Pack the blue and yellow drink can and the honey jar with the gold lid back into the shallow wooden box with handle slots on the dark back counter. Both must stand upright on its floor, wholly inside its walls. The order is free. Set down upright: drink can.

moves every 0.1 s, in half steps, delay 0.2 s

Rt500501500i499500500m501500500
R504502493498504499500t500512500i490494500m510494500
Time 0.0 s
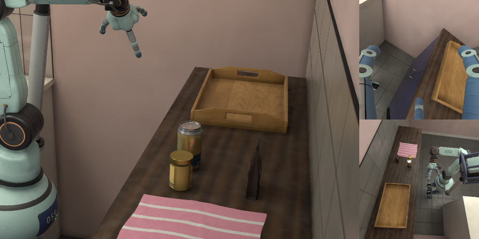C523 R462609657508566575599500489142t500418647i571541647m429541647e373582619

R509504481497510497500
R513508467494516498500t500510499i491495499m509495499
R520512456493524499500t500507499i491495499m509495499
R525516447491530498500t500506500i490495500m510495500
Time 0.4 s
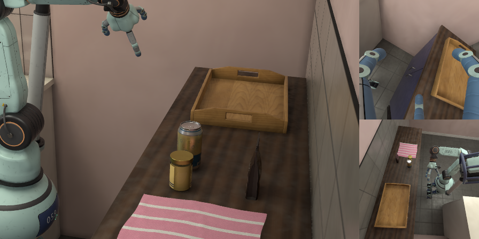C523 R464609654513567573599498484126t500429647i561535647m439535647e372582620

R527518442490532496500t500505500i490494500m510494500
R529516437490532496500t500506500i495497500m505497500
R530516436489534498500t500507500i496497500m504497500
R531518437489534498500t500508500i496498500m504498500
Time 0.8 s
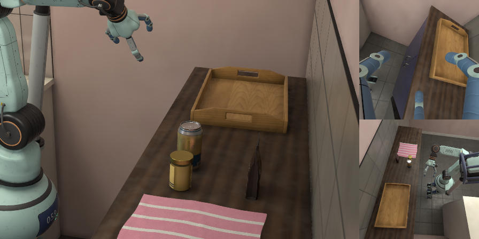C523 R470613642529571565593495464104t500437647i550529647m450529647e370583624

R531520437489534498500t500500501i495497500m505497500
R531520437490534499500t500509500i482490498m518490498
R531520437489534501500t500503500i499500500m501500500
R534520434489534501500i504502500m496502500
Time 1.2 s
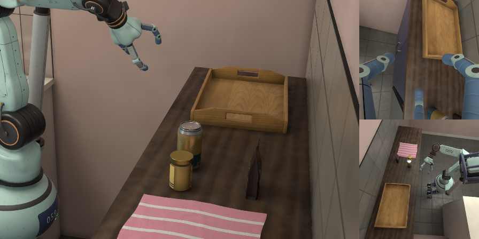C523 R477617628544574550581490442092t500443647i545526647m455526647e370583627

R533520436490534499500t500499500
R534522434490534496500
R534522434489534498500
R536522435490534499500
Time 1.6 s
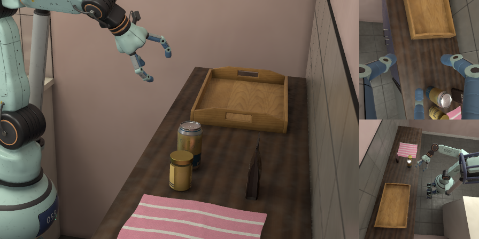C523 R485621614555577532564486425089t500447647i545526646m455526646e372583628

R537522434491534498500
R537524434489534498500
R537524434489534498500
R536524435490534499500
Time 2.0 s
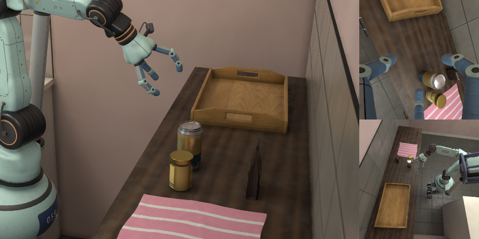C523 R493626599561578512543479412090t500447647i546526646m454526646e375582627

R536522438490534499500
R535520445492530501500
R530518454492524501500
R525516463493520502500
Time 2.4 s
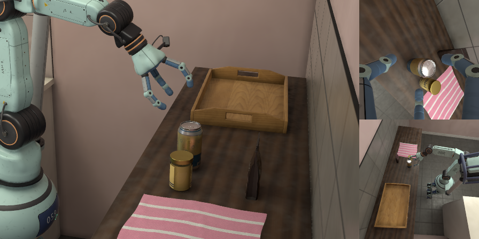C523 R501631584562578491521473406090t500447647i546526646m454526646e381582624

R518512473494516500500
R509508484
R502502494498504499500
hold
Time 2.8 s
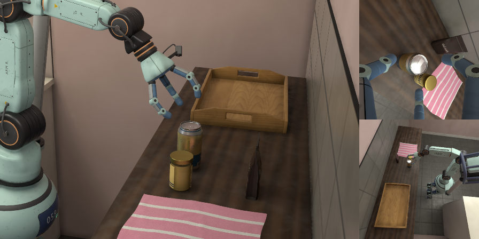C523 R505634576559578480508469405090t500447647i546526646m454526646e388582621

R500500500
hold
R505512494
R513526488
R523546480
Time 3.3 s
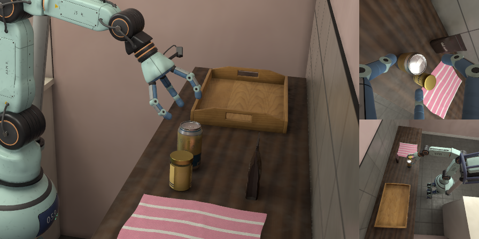C523 R505634576559578479507469405090t500447647i546526646m454526646e388582620

R527560478
R524564481
R516556488
R508542494
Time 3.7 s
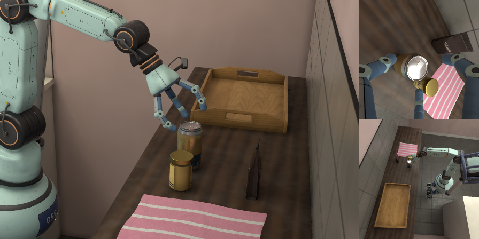C523 R510643572559578479507469405090t500447647i546526646m454526646e394582618

R504530498
R501518498
hold
R500500500
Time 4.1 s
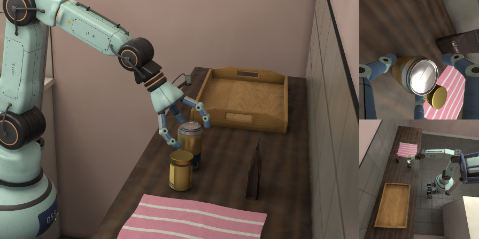C523 R512653570559578479507469405090t500447647i546526646m454526646e398583616

hold
Rt500501500i499499500m501499500
Rt500505500i495497500m505497500
hold
Rt500505500i495498500m505498500
Rt500505500i495498500m505498500
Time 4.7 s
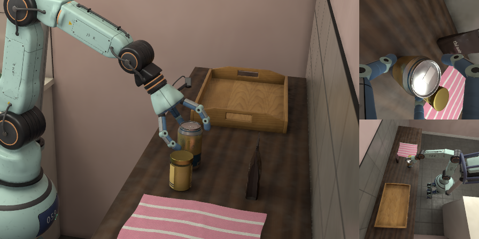C523 R512654570559578479507469405087t500448647i545525646m455525646e399583616

Rt500505500i496498500m504498500
Rt500505500i496497500m504497500
Rt500501500i496497500m504497500
Ri496497500m504497500
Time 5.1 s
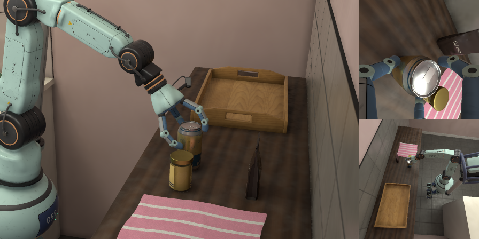C523 R512654570559578479507469405074t500455647i539523646m461523646e399583616

Ri496498500m499500500
Rt500501500i499500500m501499500
Rt500509498i491495498m510494498
Rt500516497i483490495m519489495
Rt500520495i477487492m524486492
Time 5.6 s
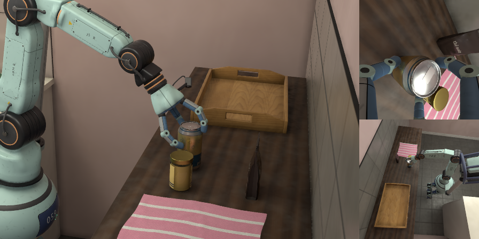C523 R512654570559578479507469405070t500455647i535520647m463521647e399583616

hold
hold
R500486503
R502468507499496502500
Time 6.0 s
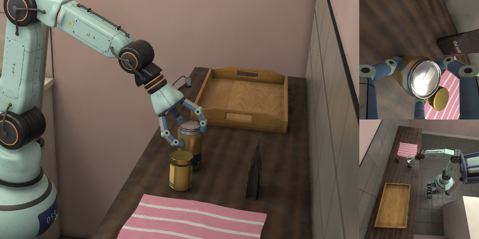C523 R512654570559578479507469405065t500458646i533519646m465521646e399583616

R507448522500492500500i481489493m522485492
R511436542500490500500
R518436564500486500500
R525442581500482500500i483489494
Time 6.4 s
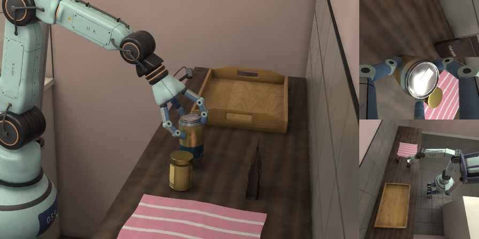C523 R513646574560578481511469406064t500458646i531518645m465521646e397582617

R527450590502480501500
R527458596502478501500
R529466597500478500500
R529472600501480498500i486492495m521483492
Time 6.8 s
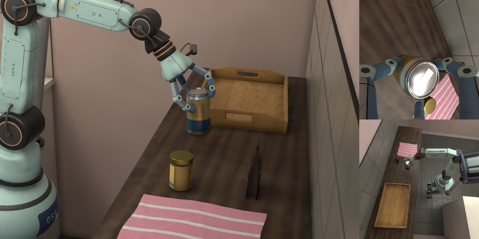C523 R519634591561579489523469408064t500458646i531518645m465521646e396582617

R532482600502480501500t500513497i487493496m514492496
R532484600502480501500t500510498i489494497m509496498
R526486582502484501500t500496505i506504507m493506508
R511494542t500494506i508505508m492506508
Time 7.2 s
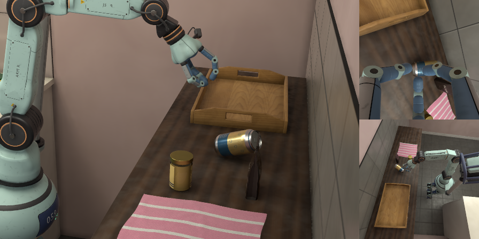C523 R525629613561579498537469413014t500480641i511506639m489505639e399583616

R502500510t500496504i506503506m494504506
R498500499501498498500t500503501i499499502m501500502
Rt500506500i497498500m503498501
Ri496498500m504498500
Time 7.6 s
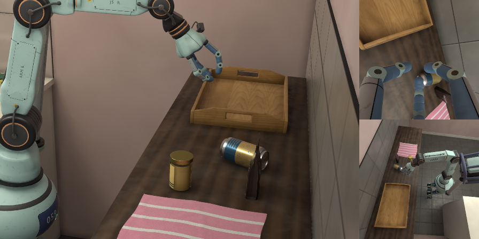C523 R527627621561579501541469414025t500476646i516509646m483510646e403583617

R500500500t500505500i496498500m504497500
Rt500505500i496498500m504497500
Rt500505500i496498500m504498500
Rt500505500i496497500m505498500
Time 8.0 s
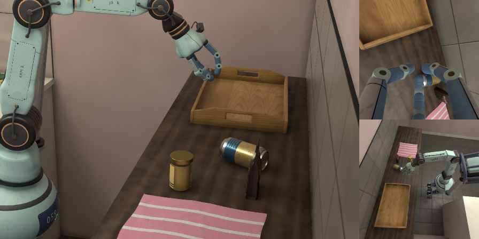C523 R527627621562579502542469415015t500483647i512507647m487507647e403583617

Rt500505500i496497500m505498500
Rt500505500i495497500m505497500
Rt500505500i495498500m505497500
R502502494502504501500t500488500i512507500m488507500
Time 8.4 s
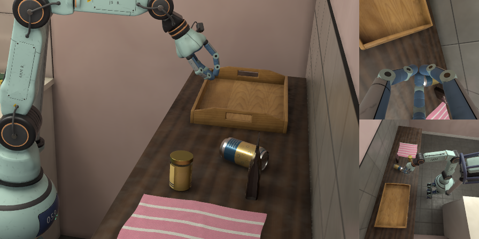C523 R527627621562579502542469415003t500489647i507504647m492505647e403583617

R508504485503508503500t500479500i521513499m478513499
R514508472503514503500t500468500i531518499m469518499
R519512461503520505500t500466500i535520499m466520499
R521514455506526508500t500463499i534519499m467519499
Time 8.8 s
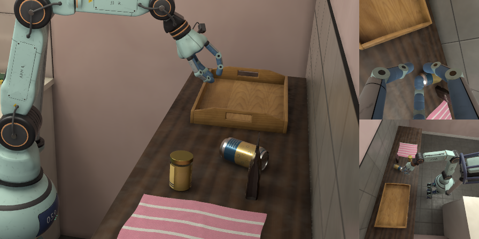C523 R528628619561580500539471412031t500475647i520511647m480512647e404584617

R524518452506528508500i523513499
R524518449508530507500t500486499
R524518449508530507500m496502500
R522520450506530508500
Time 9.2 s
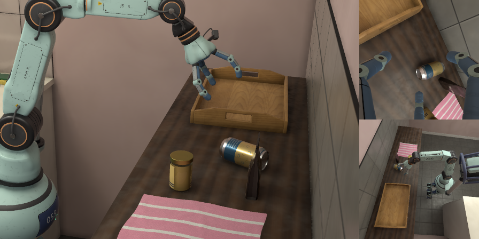C523 R533631609555583493522476405113t500435647i556532647m444532647e411585616

R521522455506530508500
R521522458506530508500
R521522458506528508500
R520524459506528508500
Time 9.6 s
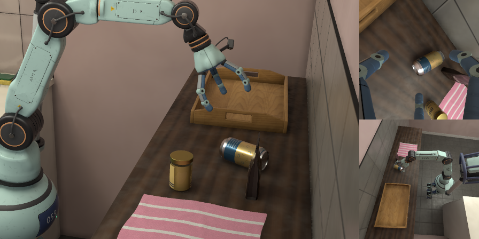C523 R537636598548587486501483402118t500433647i558533646m442533647e420589615

R519524461508530507500
R519524463508530507500
R518526465506530508500
R516526466508530509500
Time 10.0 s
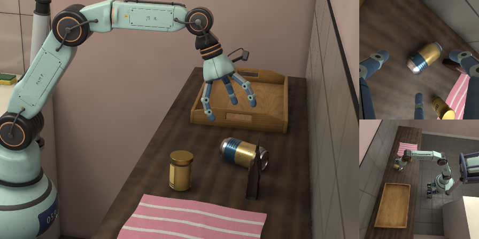C523 R541641589539590481481488403118t500433647i558533646m442533647e430594613

R516526466508528509500
R516528469506528508500
R514526472505528507500
R513524477506524505500
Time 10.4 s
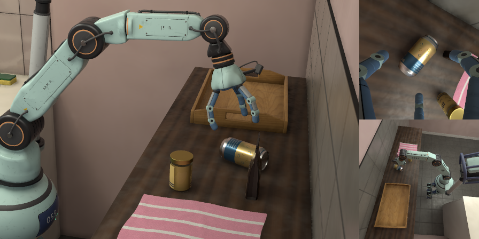C523 R545646582528593479460491409118t500433647i558533646m442533647e442602610

R510520482506520505500
R508516485505516504500
R505512488502512504500
R502508494500508503500
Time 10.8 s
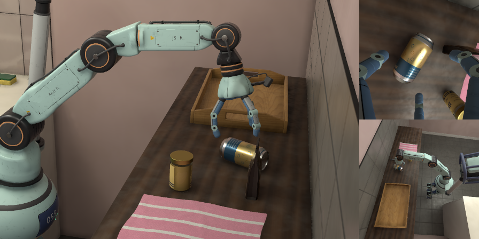C523 R547651577521595479445493417118t500433647i558533646m442533647e450610607

hold
R500500500
hold
hold
R498516499
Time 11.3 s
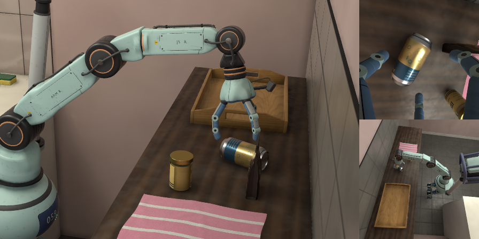C523 R547653576518596478441493419118t500433647i558533646m442533647e454613606

R497532497
R494546498500498500500
R496554499
R496548499
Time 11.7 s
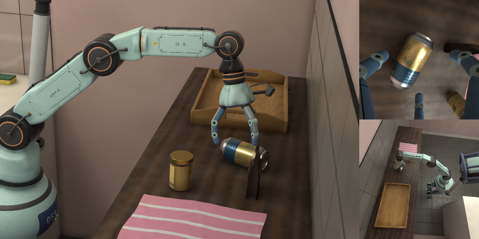C523 R547657576518596478442492419118t500433647i558533646m442533647e452612606

R497538497
R498526499
R500518500
R500508500
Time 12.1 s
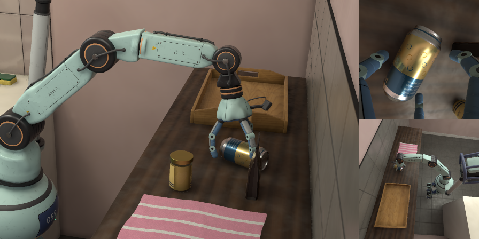C523 R546667575518596478442492419118t500433647i558533646m442533647e450610606

hold
R500500500
hold
Rt500509500i495497500m504498500
hold
Rt500506500i495497500m504498500
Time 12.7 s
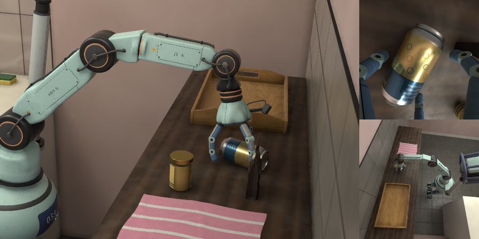C523 R546668575518596478442492419118t500433647i558533646m442533647e450610606

Rt500501500i495497500m504498500
Rt500499500i495497500m504498500
Rt500499500i495497500m504498500
Rt500502500i495497500m504498500
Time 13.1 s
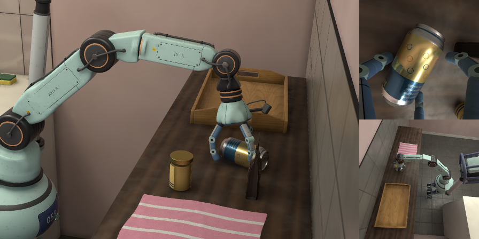C523 R546668575518596478442492419104t500441647i551529646m447531647e450610606

Rt500504500i495497500m504497500
Rt500504500i495497500m504497500
Rt500501500i495498500m504497500
Rt500498500i495498500m504498500
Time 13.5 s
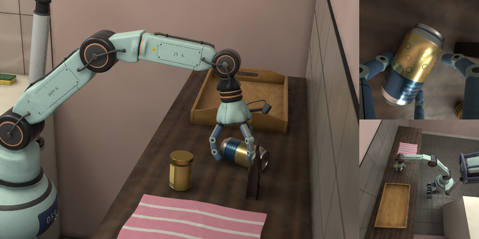C523 R546668575518596478442492419094t500442647i545526646m452528647e450610606

Ri495498500m504498500
Ri496497500m504498500
Ri496497500m504498500
Ri496497500m504498500
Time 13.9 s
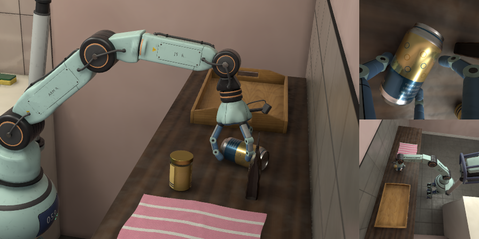C523 R546668575518596478442492419088t500441647i540523646m456525647e450610606

Ri496498500m504497500
Ri496498500m504497500
Ri496498500m504497500
Ri496498500m505498500
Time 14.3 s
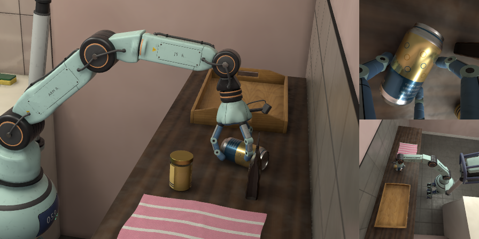C523 R546668575518596478442492419081t500441647i535520646m461522647e450610606

Ri500499500m505498500
Ri501500500m505498500
Rm505497500
Rm501499500
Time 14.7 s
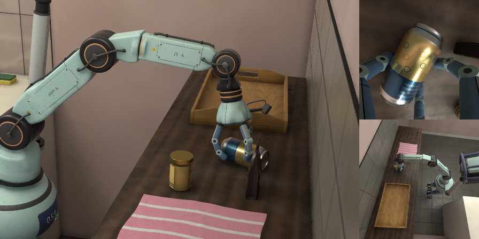C523 R546668575518596478442492419076t500441647i533519646m466520647e450610606

Rt500511500i492495498m507495498
Rt500519499i483490495m515490494
Rt500523498i478487492m522486491
Rt500522498i483487493m518486492
Rt500523498i490486496m511486495
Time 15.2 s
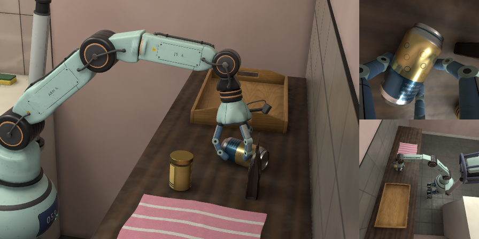C523 R546668575518596478442492419068t500443647i529519645m471519646e450610606

Rt500522498i495486497m506486496
Ri496485497m505485496
hold
R500498500i497484496m504484496
R496488502501494498500
R488476508501488498500t500522498i499484497m503484496
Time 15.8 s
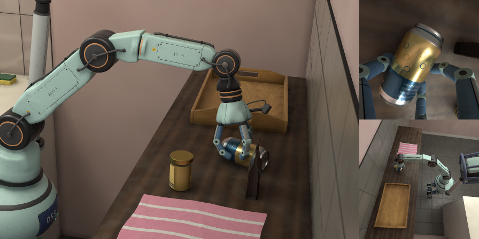C523 R546668575518596478442492419059t500443646i521518644m479518644e450610606

R470464519500484500500
R451460531500480500500
R435468541500478500500i500484497m501484497
R425482549500480500500
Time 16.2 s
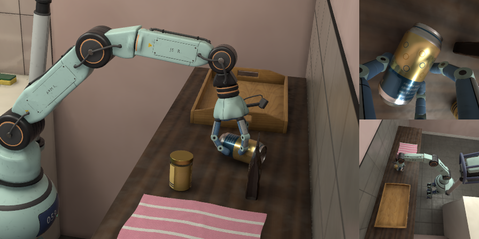C523 R543665577520596480449493414059t500442646i521517644m479517644e446606607

R420494552502480501500
R422502552502480501500i501484497m500484497
R433512542502480501500
R445520535500480500500
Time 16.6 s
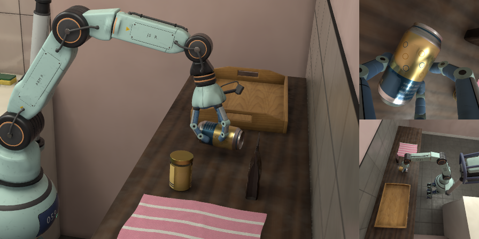C523 R528661587523596483463492407059t500441646i521516644m478516645e429593612

R463524524500484500500
R477524514502488501500
R489520506503490500500
R496510502503494500500
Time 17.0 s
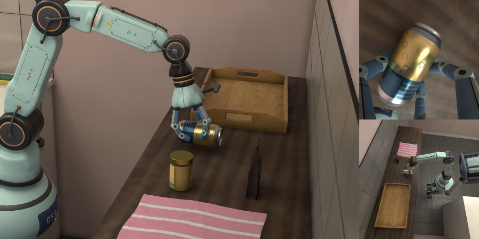C523 R516665595526596486477492403059t500441646i521516644m478515645e417587614

R497502500
hold
hold
R500498500
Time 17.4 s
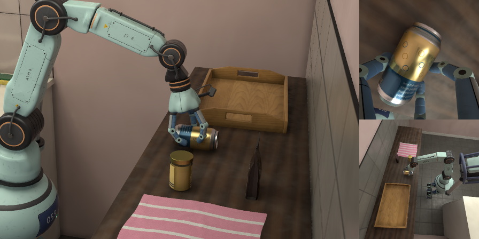C523 R515668596526596488482493402059t500441646i521516644m478515645e416587614

R500500500
R500504500
R500506500
R500498500
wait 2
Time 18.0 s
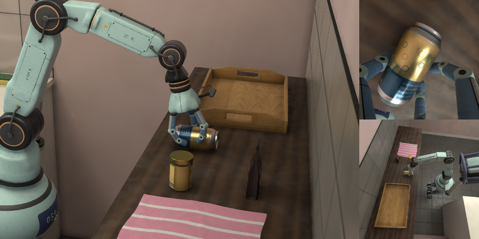C523 R515669596526596488482493402059t500440646i522516644m478515645e416587614

Rt500524498i502485497
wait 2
R500500500t500518500i499492499m502492498
Rt500506500i500496499m500496499
Rt500499500i501500500m499500500
R500500500500500503500t500497500i503501500m497501500
Rt500496500i505503500m495502500
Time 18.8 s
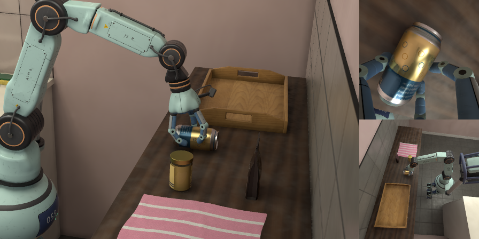C523 R515669596526596488482493402060t500439646i522516644m478516645e416587614

R500500500500500503500t500485500i530515502m471515501
R500500500500500503500t500487500i530515502m469515501
R503500500502500504500t500493500m476512501
R503500500502500507500t500504501
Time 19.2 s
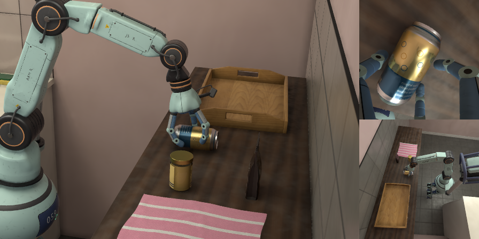C523 R515668596524596489482493402092t500428646i538524647m463524647e417587614

R503500500504500511500t500509501i504501500
R504500501507502514500t500511500m499500500
R507500501507502519500
R507500501507502525500
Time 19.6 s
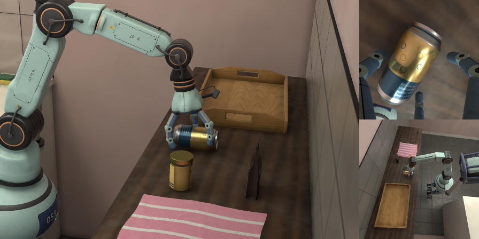C523 R515668596518598491482494402114t500431647i554532646m446532647e420589614

R509502502509502529500
R510500501510502531500
R508500499510502531500
R508502499510502528500
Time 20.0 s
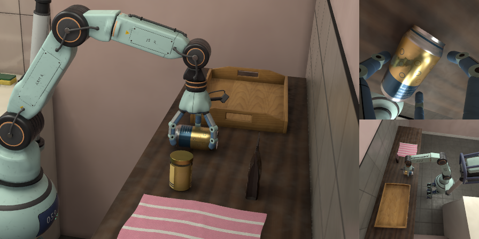C523 R516668597499600497481496402110t500437646i554531647m446531647e431594612

R507502501507500525500
R506502500506500521500
R503500500505502515500
R503500500504502511500
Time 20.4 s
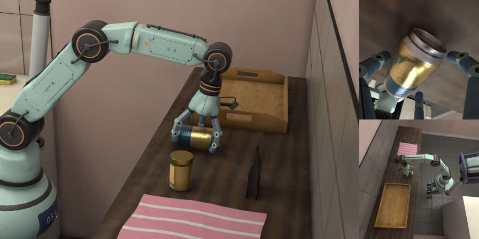C523 R517668597479598503481499402110t500437646i554531647m446531647e444604609

R502500501502500507500
R502502501502500504500
hold
hold
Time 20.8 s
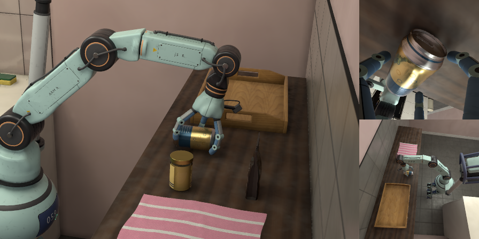C523 R518668597472596505480500402110t500437646i554531647m446531647e450609608

Rt500503500i496498500m504498500
hold
Rt500503500i496498500m504498500
Rt500503500i496497500m504497500
Rt500503500i496497500m504497500
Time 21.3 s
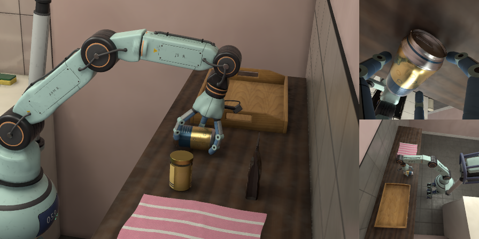C523 R518668597471596506480500402105t500439646i552530647m448530647e451610608

Rt500503500i496497500m504497500
Rt500503500i495498500m504498500
Rt500504500i495498500m504498500
Rt500504500i495498500m504498500
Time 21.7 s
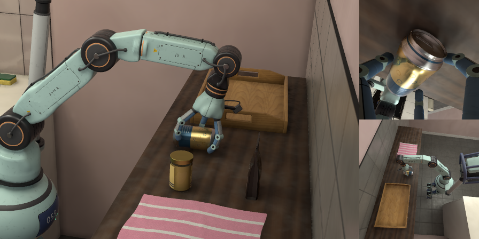C523 R518668597471596506480500402095t500442646i548527647m453527647e451610608

Rt500499500i496497500m504498500
Ri496497500m504498500
Ri496497500m504497500
Ri496498500m504497500
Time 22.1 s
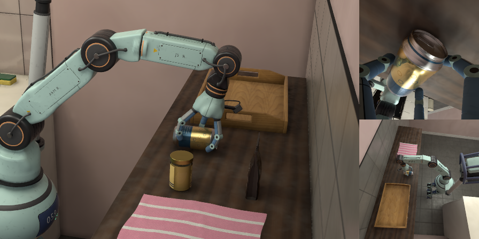C523 R518668597471596506480500402087t500444646i542525647m457525647e451610608

Ri496498500m504497500
Ri496498500m505498500
Ri496497500m505498500
Ri500499500m505498500
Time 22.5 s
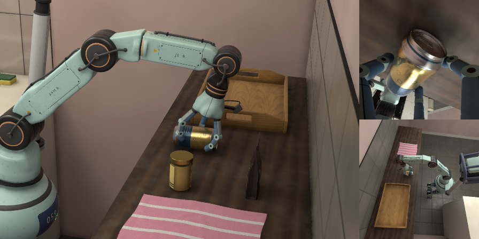C523 R518668597471596506480500402081t500443646i538522647m462522647e451610608

Ri501500500m504497500
Rt500509500i492495498m507495498
Rt500517499i483490495m514491495
Rt500523498i477487492m520487492
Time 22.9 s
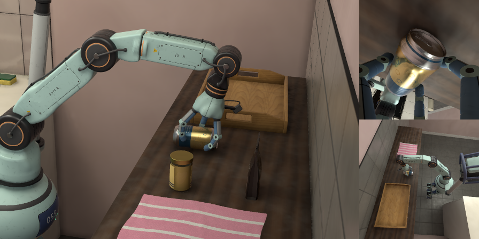C523 R518668597471596506480500402077t500442646i536521647m467520647e451610608

Ri482487494m516487494
Rt500525497i487485495m513485495
Rt500523498i494485497m508484496
Rt500524497i495484496
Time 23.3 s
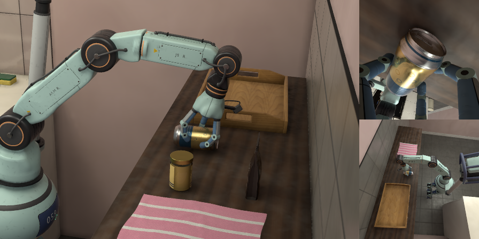C523 R518668597471596506480500402061t500444646i522519644m477519644e451610608

R500498500i495483496m506482495
R502482504
R505462510t500524497i496483496m504482495
R510440519500498497500
R516424530502496494500i497483496m503482496
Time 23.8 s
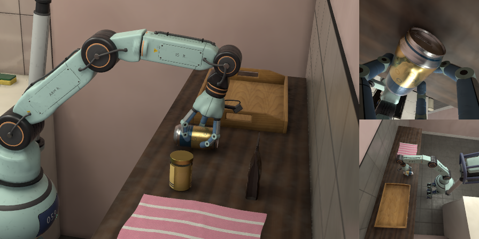C523 R518667597471596506480500402061t500444646i523518645m478519645e451610608

R524416545506492487500
R528416559509488478500i498483496m501481496
R531426570511486472500
R535438576511484470500i499482496m500482496
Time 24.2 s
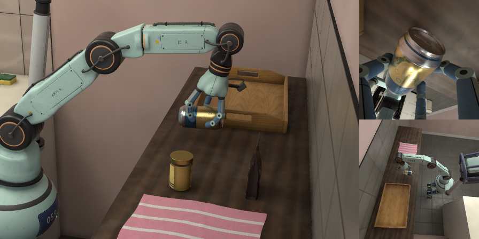C523 R522652604476597506483502402061t500443646i524518645m478518645e453612610

R538452578512482468500
R539460580514482469500
R539468583514482469500
R539476585513482467500
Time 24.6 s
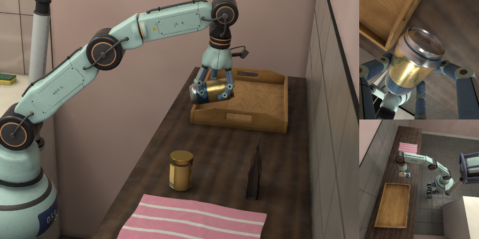C523 R530639620496599512497512401061t500442646i524517645m478517645e452610616

R538482584513484467500
R539484583512484468500
R539488577512482468500
R540494578515482468500
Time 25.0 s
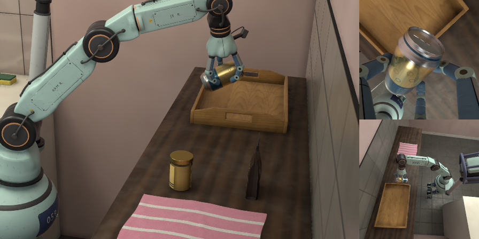C523 R539634638517596522514520403061t500442646i524517645m477517645e448606621

R538496578513484467500
R536500577512484468500
R536504577512482468500
R539508574512482468500
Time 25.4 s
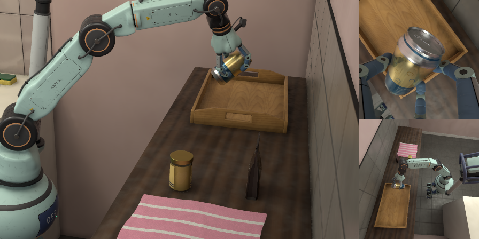C523 R548632656535588533531523408061t500442646i524517645m477517645e444603624

R540512575513482467500
R540516578513484467500
R540522578512484468500
R540526578512482468500
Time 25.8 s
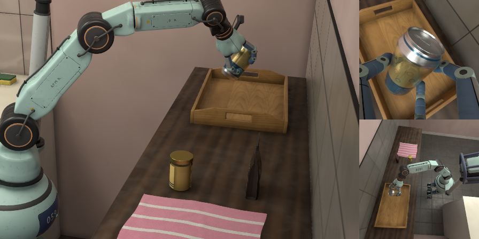C523 R557634673548574546548521415061t500442646i523517645m477517645e443602627

R542530577512482468500i500483496
R541532574512484468500
R537538570512484468500
R534542564512484468500
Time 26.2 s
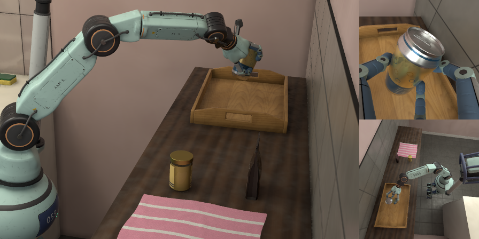C523 R566638691557557559564515424061t500442646i523517645m477517645e447606632

R530546553511484472500
R527548545510486474500
R520548531507490480500
R513546522505494488500i501484497
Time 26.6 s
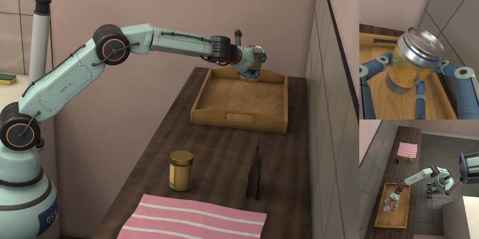C523 R573646706559539571575506434061t500442646i523516644m477517645e454614636

R506534511502498494500
R502522504
hold
R498502499
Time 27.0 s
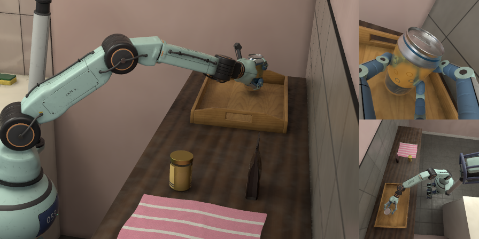C523 R577655712559529575579500438061t500442646i523517644m477517645e459621639

hold
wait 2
R498502499
R498508499
R500510500
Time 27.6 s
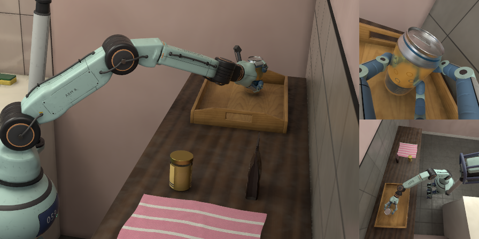C523 R577657712559529575579500438061t500442646i523517644m477517645e459621639

R500510500
R498510499
R498498499
hold
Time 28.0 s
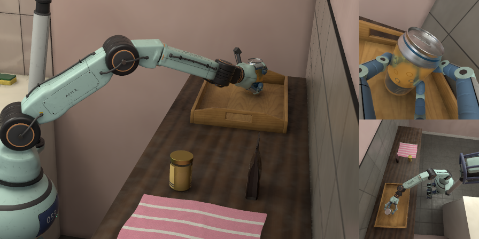C523 R577658712559529575579500438061t500442646i523517645m477517645e459622639

hold
hold
hold
hold
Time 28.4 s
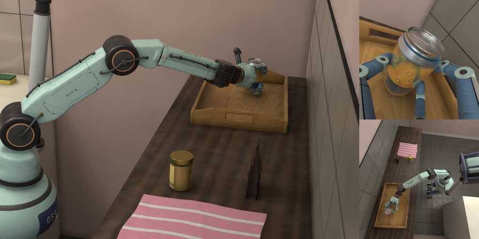C523 R577658712559529575579500438061t500442646i523517645m477517645e459622639

R500500500t500523498i499489498m504488497
Rt500510500i499496499m502495499
Rt500499500i501500500m499500500
Rt500497500i503500500m497501500
Rt500495500i505501500m496502500
Rt500489500i522509501m479510501
Rt500485500i536516500m470514501
Rt500492500i530514500m475512501
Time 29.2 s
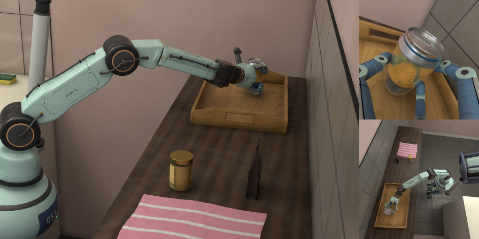C523 R577658712559529575579500438067t500439646i525519645m475518645e459622639

Rt500502500i514507500m486506500
Rt500508500i501501500
Rt500508501
Rt500505500
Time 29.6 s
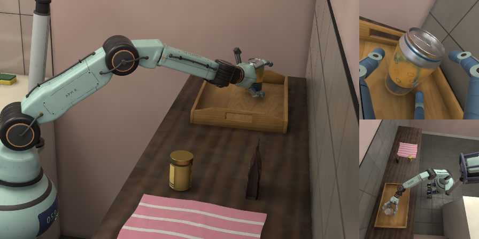C523 R577658712559529575579500438118t500428646i558533646m447532647e459622639

Rm499500500
Rt500501500
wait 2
R492488493
R482474484499502502500
R471456469496506502500
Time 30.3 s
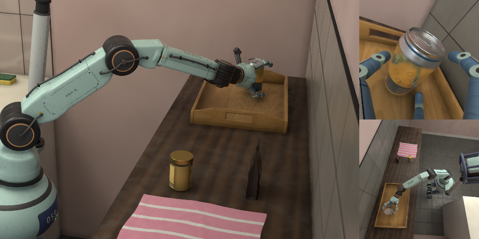C523 R577658712559529575579500438112t500436647i556533646m445532647e459622639

R463448451494508500500
R458446436493510502500
R454450425490514505500
R452456418489516506500
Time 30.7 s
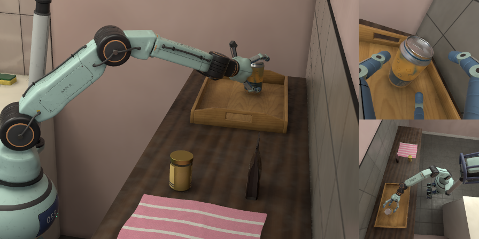C523 R571650705562531572576499435112t500436647i556533646m445532647e452612635

R452464415489518506500
R453472411488518508500
R453476408488520508500
R453480408488520508500
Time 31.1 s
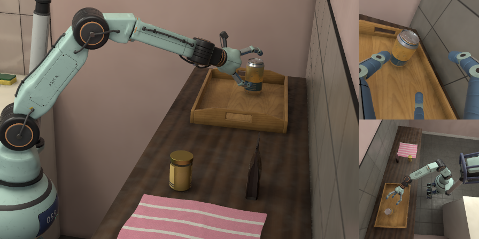C523 R561641688568538562568497427112t500436647i556533646m445532647e437598627

R453484408488520511500
R456490405488520511500
R456492405488522511500
R457494406489522512500
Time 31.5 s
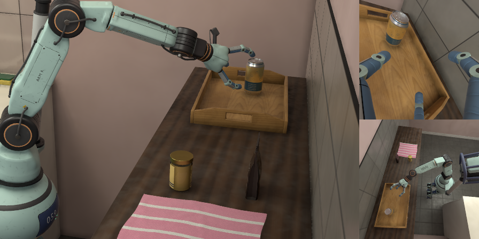C523 R551637668574547548557494418112t500436647i556533646m445532647e422589621

R457494406489522512500
R459496405490522515500
R459498405490522515500
R459498405491522513500
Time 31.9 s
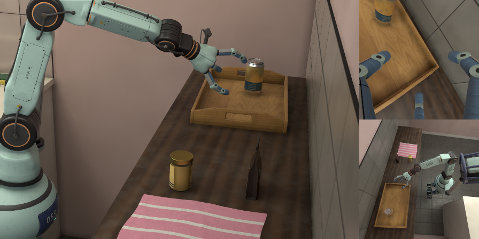C523 R542636647577556532544491411112t500436647i556533646m445532647e409585618

R457498404491522513500
R458498402490522515500
R458498402490524515500
R460500403490524515500
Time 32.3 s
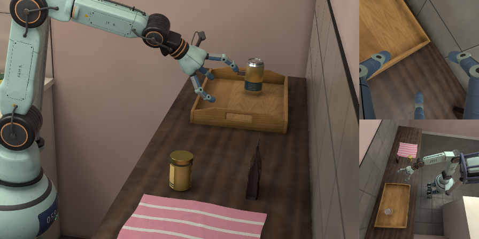C523 R532635626575564516531489405112t500436647i556533646m445532647e400583617

R460502403490524515500
R460502403490524515500
R460504403490526515500
R460504403489524512500
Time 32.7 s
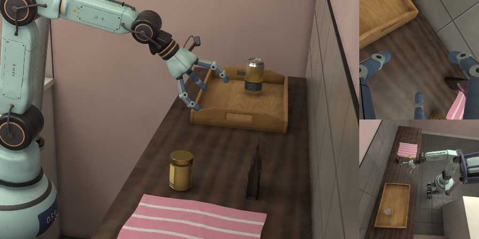C523 R523635605569572499516484403112t500436647i556533646m445532647e395582617

R458506402489522512500
R458506402491520511500
R461506402492516509500
R461506402493514508500
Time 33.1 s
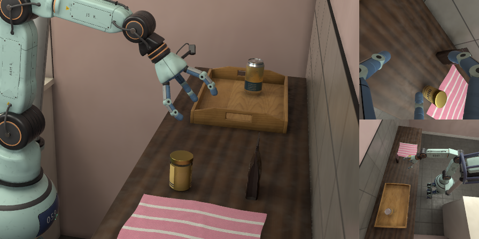C523 R514636584561577483501478402112t500436647i556533646m445532647e393582618

R460506406493512508500
R463506414493510505500
R468506427493508505500
R477506442
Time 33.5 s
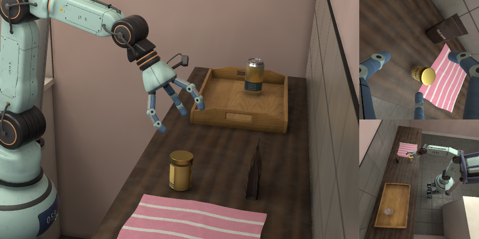C523 R505638563554580474492474404112t500436647i556533646m445532647e394582619

R482504457496504502500
R488502474
hold
hold
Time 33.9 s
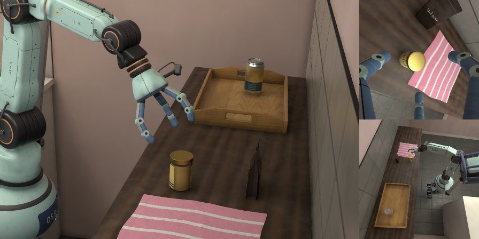C523 R499639550552580469489471405112t500436647i556533646m445532647e396582618

R512516495t500502500i497498500m502499500
R525536487t500512500i489493500m511494500
R531558482i489493500
R530568481t500509500i489493500m510494500
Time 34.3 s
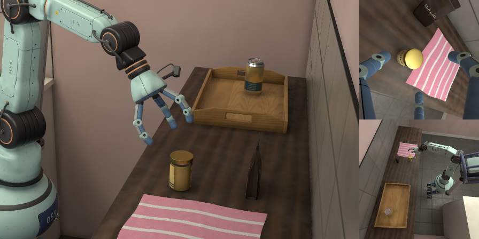C523 R499640548552580469489470405111t500436647i555532646m445531647e397582617

R523566486t500504500i495497500m504498500
R516554490t500503500i497498500m504498500
R507538495t500495500m501499500
R503526497t500501500i492495500m509495499
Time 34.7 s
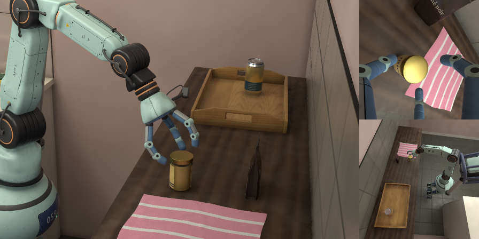C523 R506653545551580469489470405085t500448647i543525646m457525647e404584612

R501512498t500504500i499500500m501499500
Rt500509499i492496499m508496499
Rt500503500i503502500m497502500
hold
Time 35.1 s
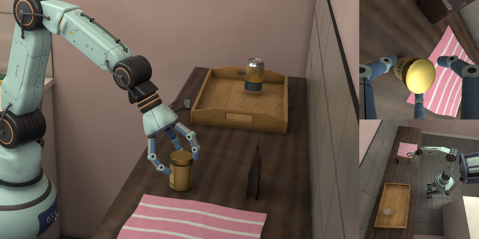C523 R507659544552580469489470405077t500449647i538522646m462522646e407585611

Rt500505501i496498501m504498501
Rt500505500i496498500m504498500
Rt500505500i496497500m504497500
Rt500506500i496497500m504497500
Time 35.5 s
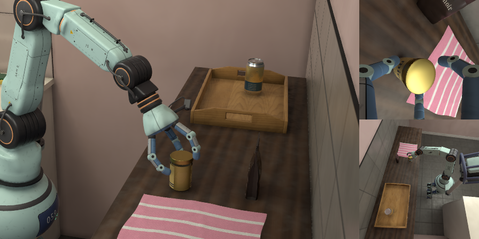C523 R507659544552580469489470405075t500454647i539523646m461523646e407585611

Ri496497500
Rt500505500i496498500m504498500
Rt500506500i496498500m504498500
Rt500501500i500501500m504498500
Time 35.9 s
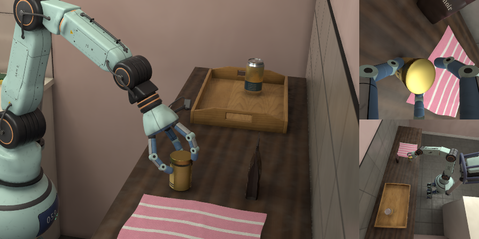C523 R507659544552580469489470405061t500462647i533519647m467519647e407585611

Rt500502500i499499500m501500500
R500502500t500508497i490494497m509495497
Rt500515495i482489494m517490494
Rt500519493i476486490m522486490
Rt500518494
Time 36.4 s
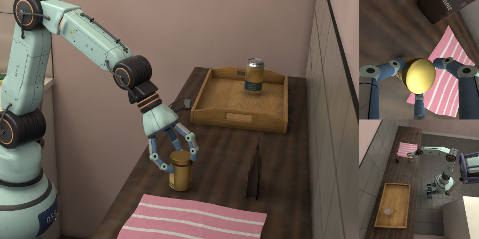C523 R507659544552580469489470405056t500464647i532518647m469518647e407585611

Rm521486491
Ri478487491
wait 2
R500484503
R502468510500496500500
R509452526500492500500
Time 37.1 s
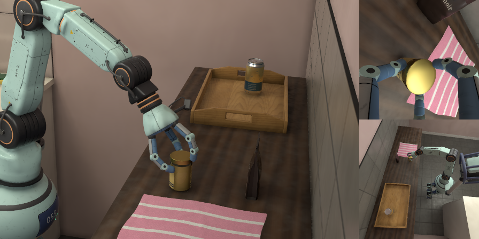C523 R507659544552580469489470405053t500466646i531518646m471518646e407585611

R514442544500488500500
R518442567500482500500
R524448582500480500500
R527454590500478500500
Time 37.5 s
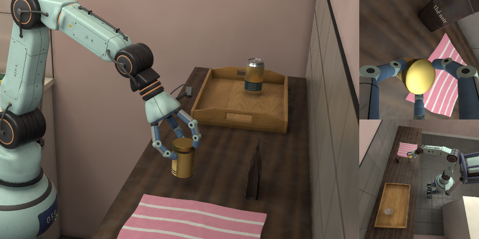C523 R509650549553580472494470405053t500466646i530518646m470517646e404584613

R529460595502478501500
R529468597502478501500
R527472599501478498500
R527476599501476498500
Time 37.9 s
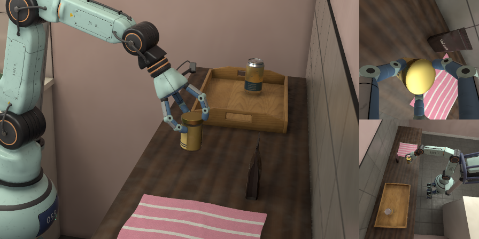C523 R514641568556580480509470405053t500466646i530518646m470517646e400583616

R529476600502476501500
R530480599502478501500
R529482600501478498500
R529484600501478498500
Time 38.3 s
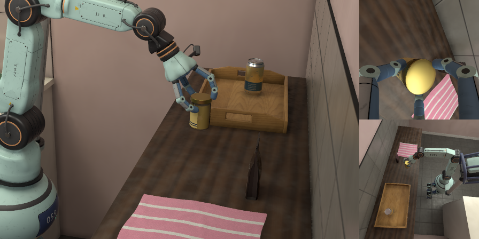C523 R520635590558580489525470408053t500466646i530518646m470517646e400583616

R529484600502478501500
R530486599502478501500
R530488599503480500500
R530490602501480498500
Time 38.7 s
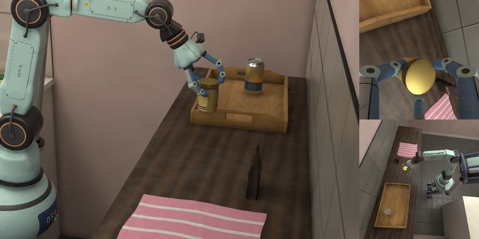C523 R526632612559581499539470413053t500466646i530518646m470517646e403583616

R530494602500480500500
R530500602502482501500
R532504600502484501500
R530512599501486498500
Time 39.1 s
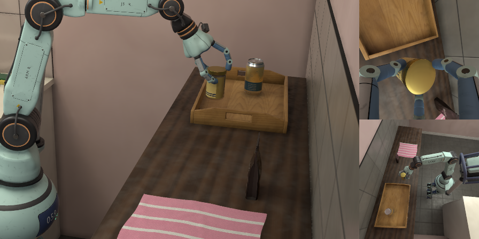C523 R533630633558581507551470419053t500466646i530518646m470517646e411585618

R530522596501488498500
R530536590500490500500
R529548585502490501500
R524560569502492501500
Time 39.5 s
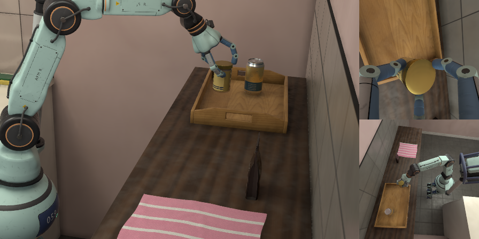C523 R540633655557581513559471425053t500466646i530518646m470517646e421589624

R516564551501492498500
R508560531501494498500
R504552517500496500500
R502538507500496500500
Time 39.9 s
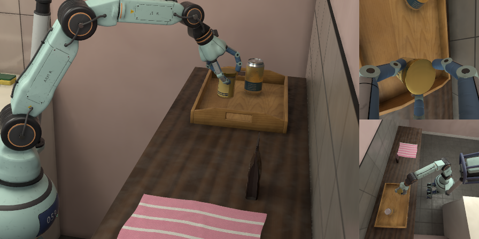C523 R545645670555582517564471429053t500466646i530518646m470517646e430594630

R502526501
R498510499
hold
R498498499
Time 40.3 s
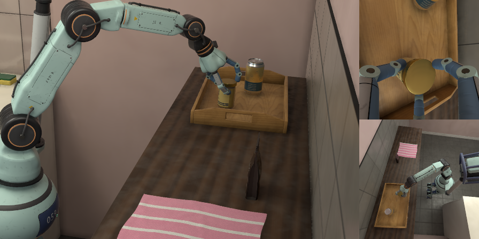C523 R546654673555581518566471431053t500466646i530518646m470517646e431595630

hold
hold
R500502500
R499506502
R497510500
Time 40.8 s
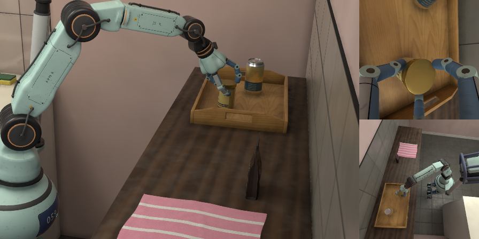C523 R546655673555581518566471431053t500466646i530518646m470517646e431595630

R498510499
R500508500
R500498500
Ri479486491m522488491
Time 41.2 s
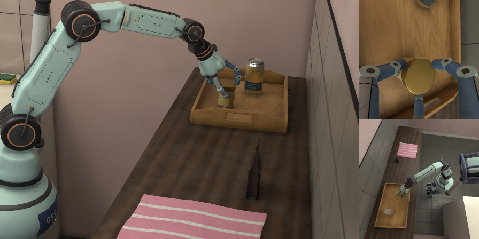C523 R546657673555581519566471431053t500466646i530518646m470517646e432595630

hold
hold
hold
hold
R500500500t500515496i482488493m518489493
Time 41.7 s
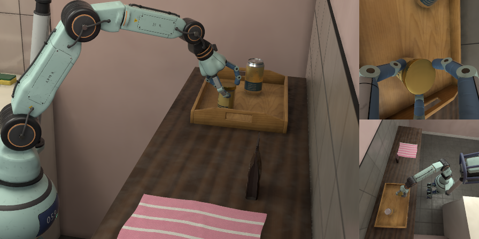C523 R546657673555581518566471431053t500466646i530517646m470518646e432595630

R500502500t500506499i492495498m508495498
Rt500499500i501500500m499500500
Rt500498500i502502500m498502500
Rt500496500i504502500m496502500
R500500500t500486500i512507500m488507500
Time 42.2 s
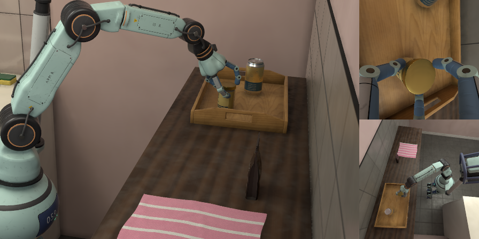C523 R546657673555581518566471431056t500464647i532518646m469518646e432595630

R498482499t500484500i513508500m486508500
R494462498t500489500i510506500m489506500
R486442495m495503500
R477428493
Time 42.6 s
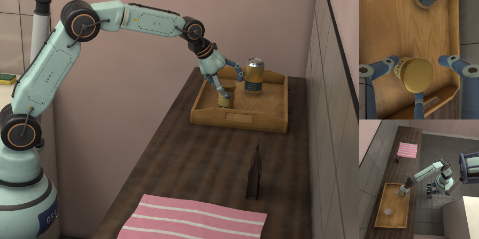C523 R546654673555581518566471431083t500450647i543524646m457525646e431595630

R461422487
R446426482
R442438481
R448454483
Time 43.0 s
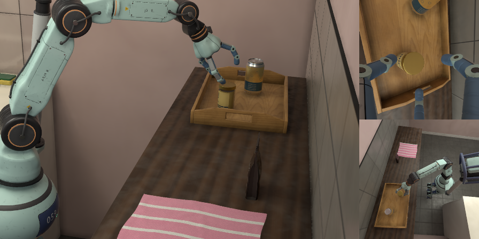C523 R539639670555581518566471430089t500448647i545526646m455526646e425591628

R458468487
R468480491
R481490494
hold
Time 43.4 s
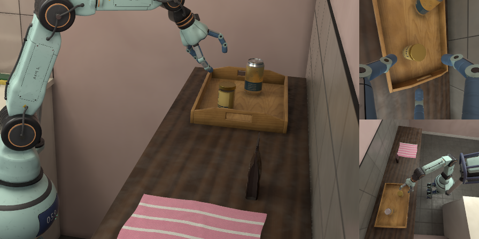C523 R529630667556581518566471430089t500448647i545526646m455526646e415587624

hold
hold
hold
hold
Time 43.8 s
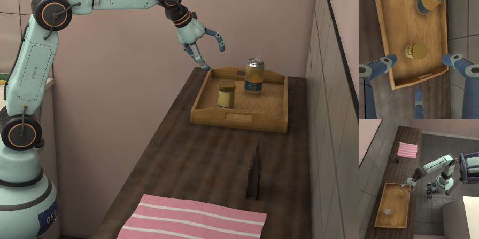C523 R527629667555581518566471430089t500448647i545526646m455526646e413586623

hold
hold
hold
hold
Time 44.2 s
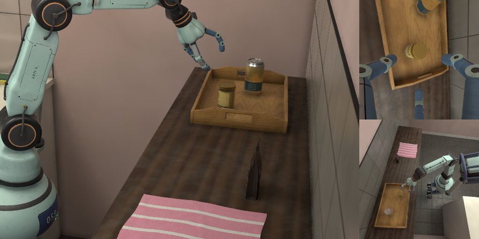C523 R527629667555581518566471430089t500448647i545526646m455526646e413586623

hold
hold
hold
hold
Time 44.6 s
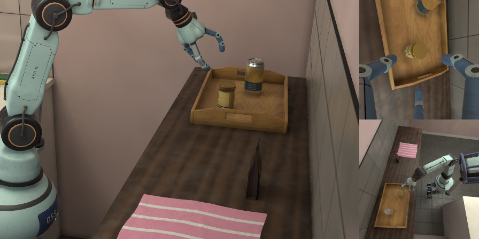C523 R527629667555581518566471430089t500448647i545526646m455526646e413586623

done
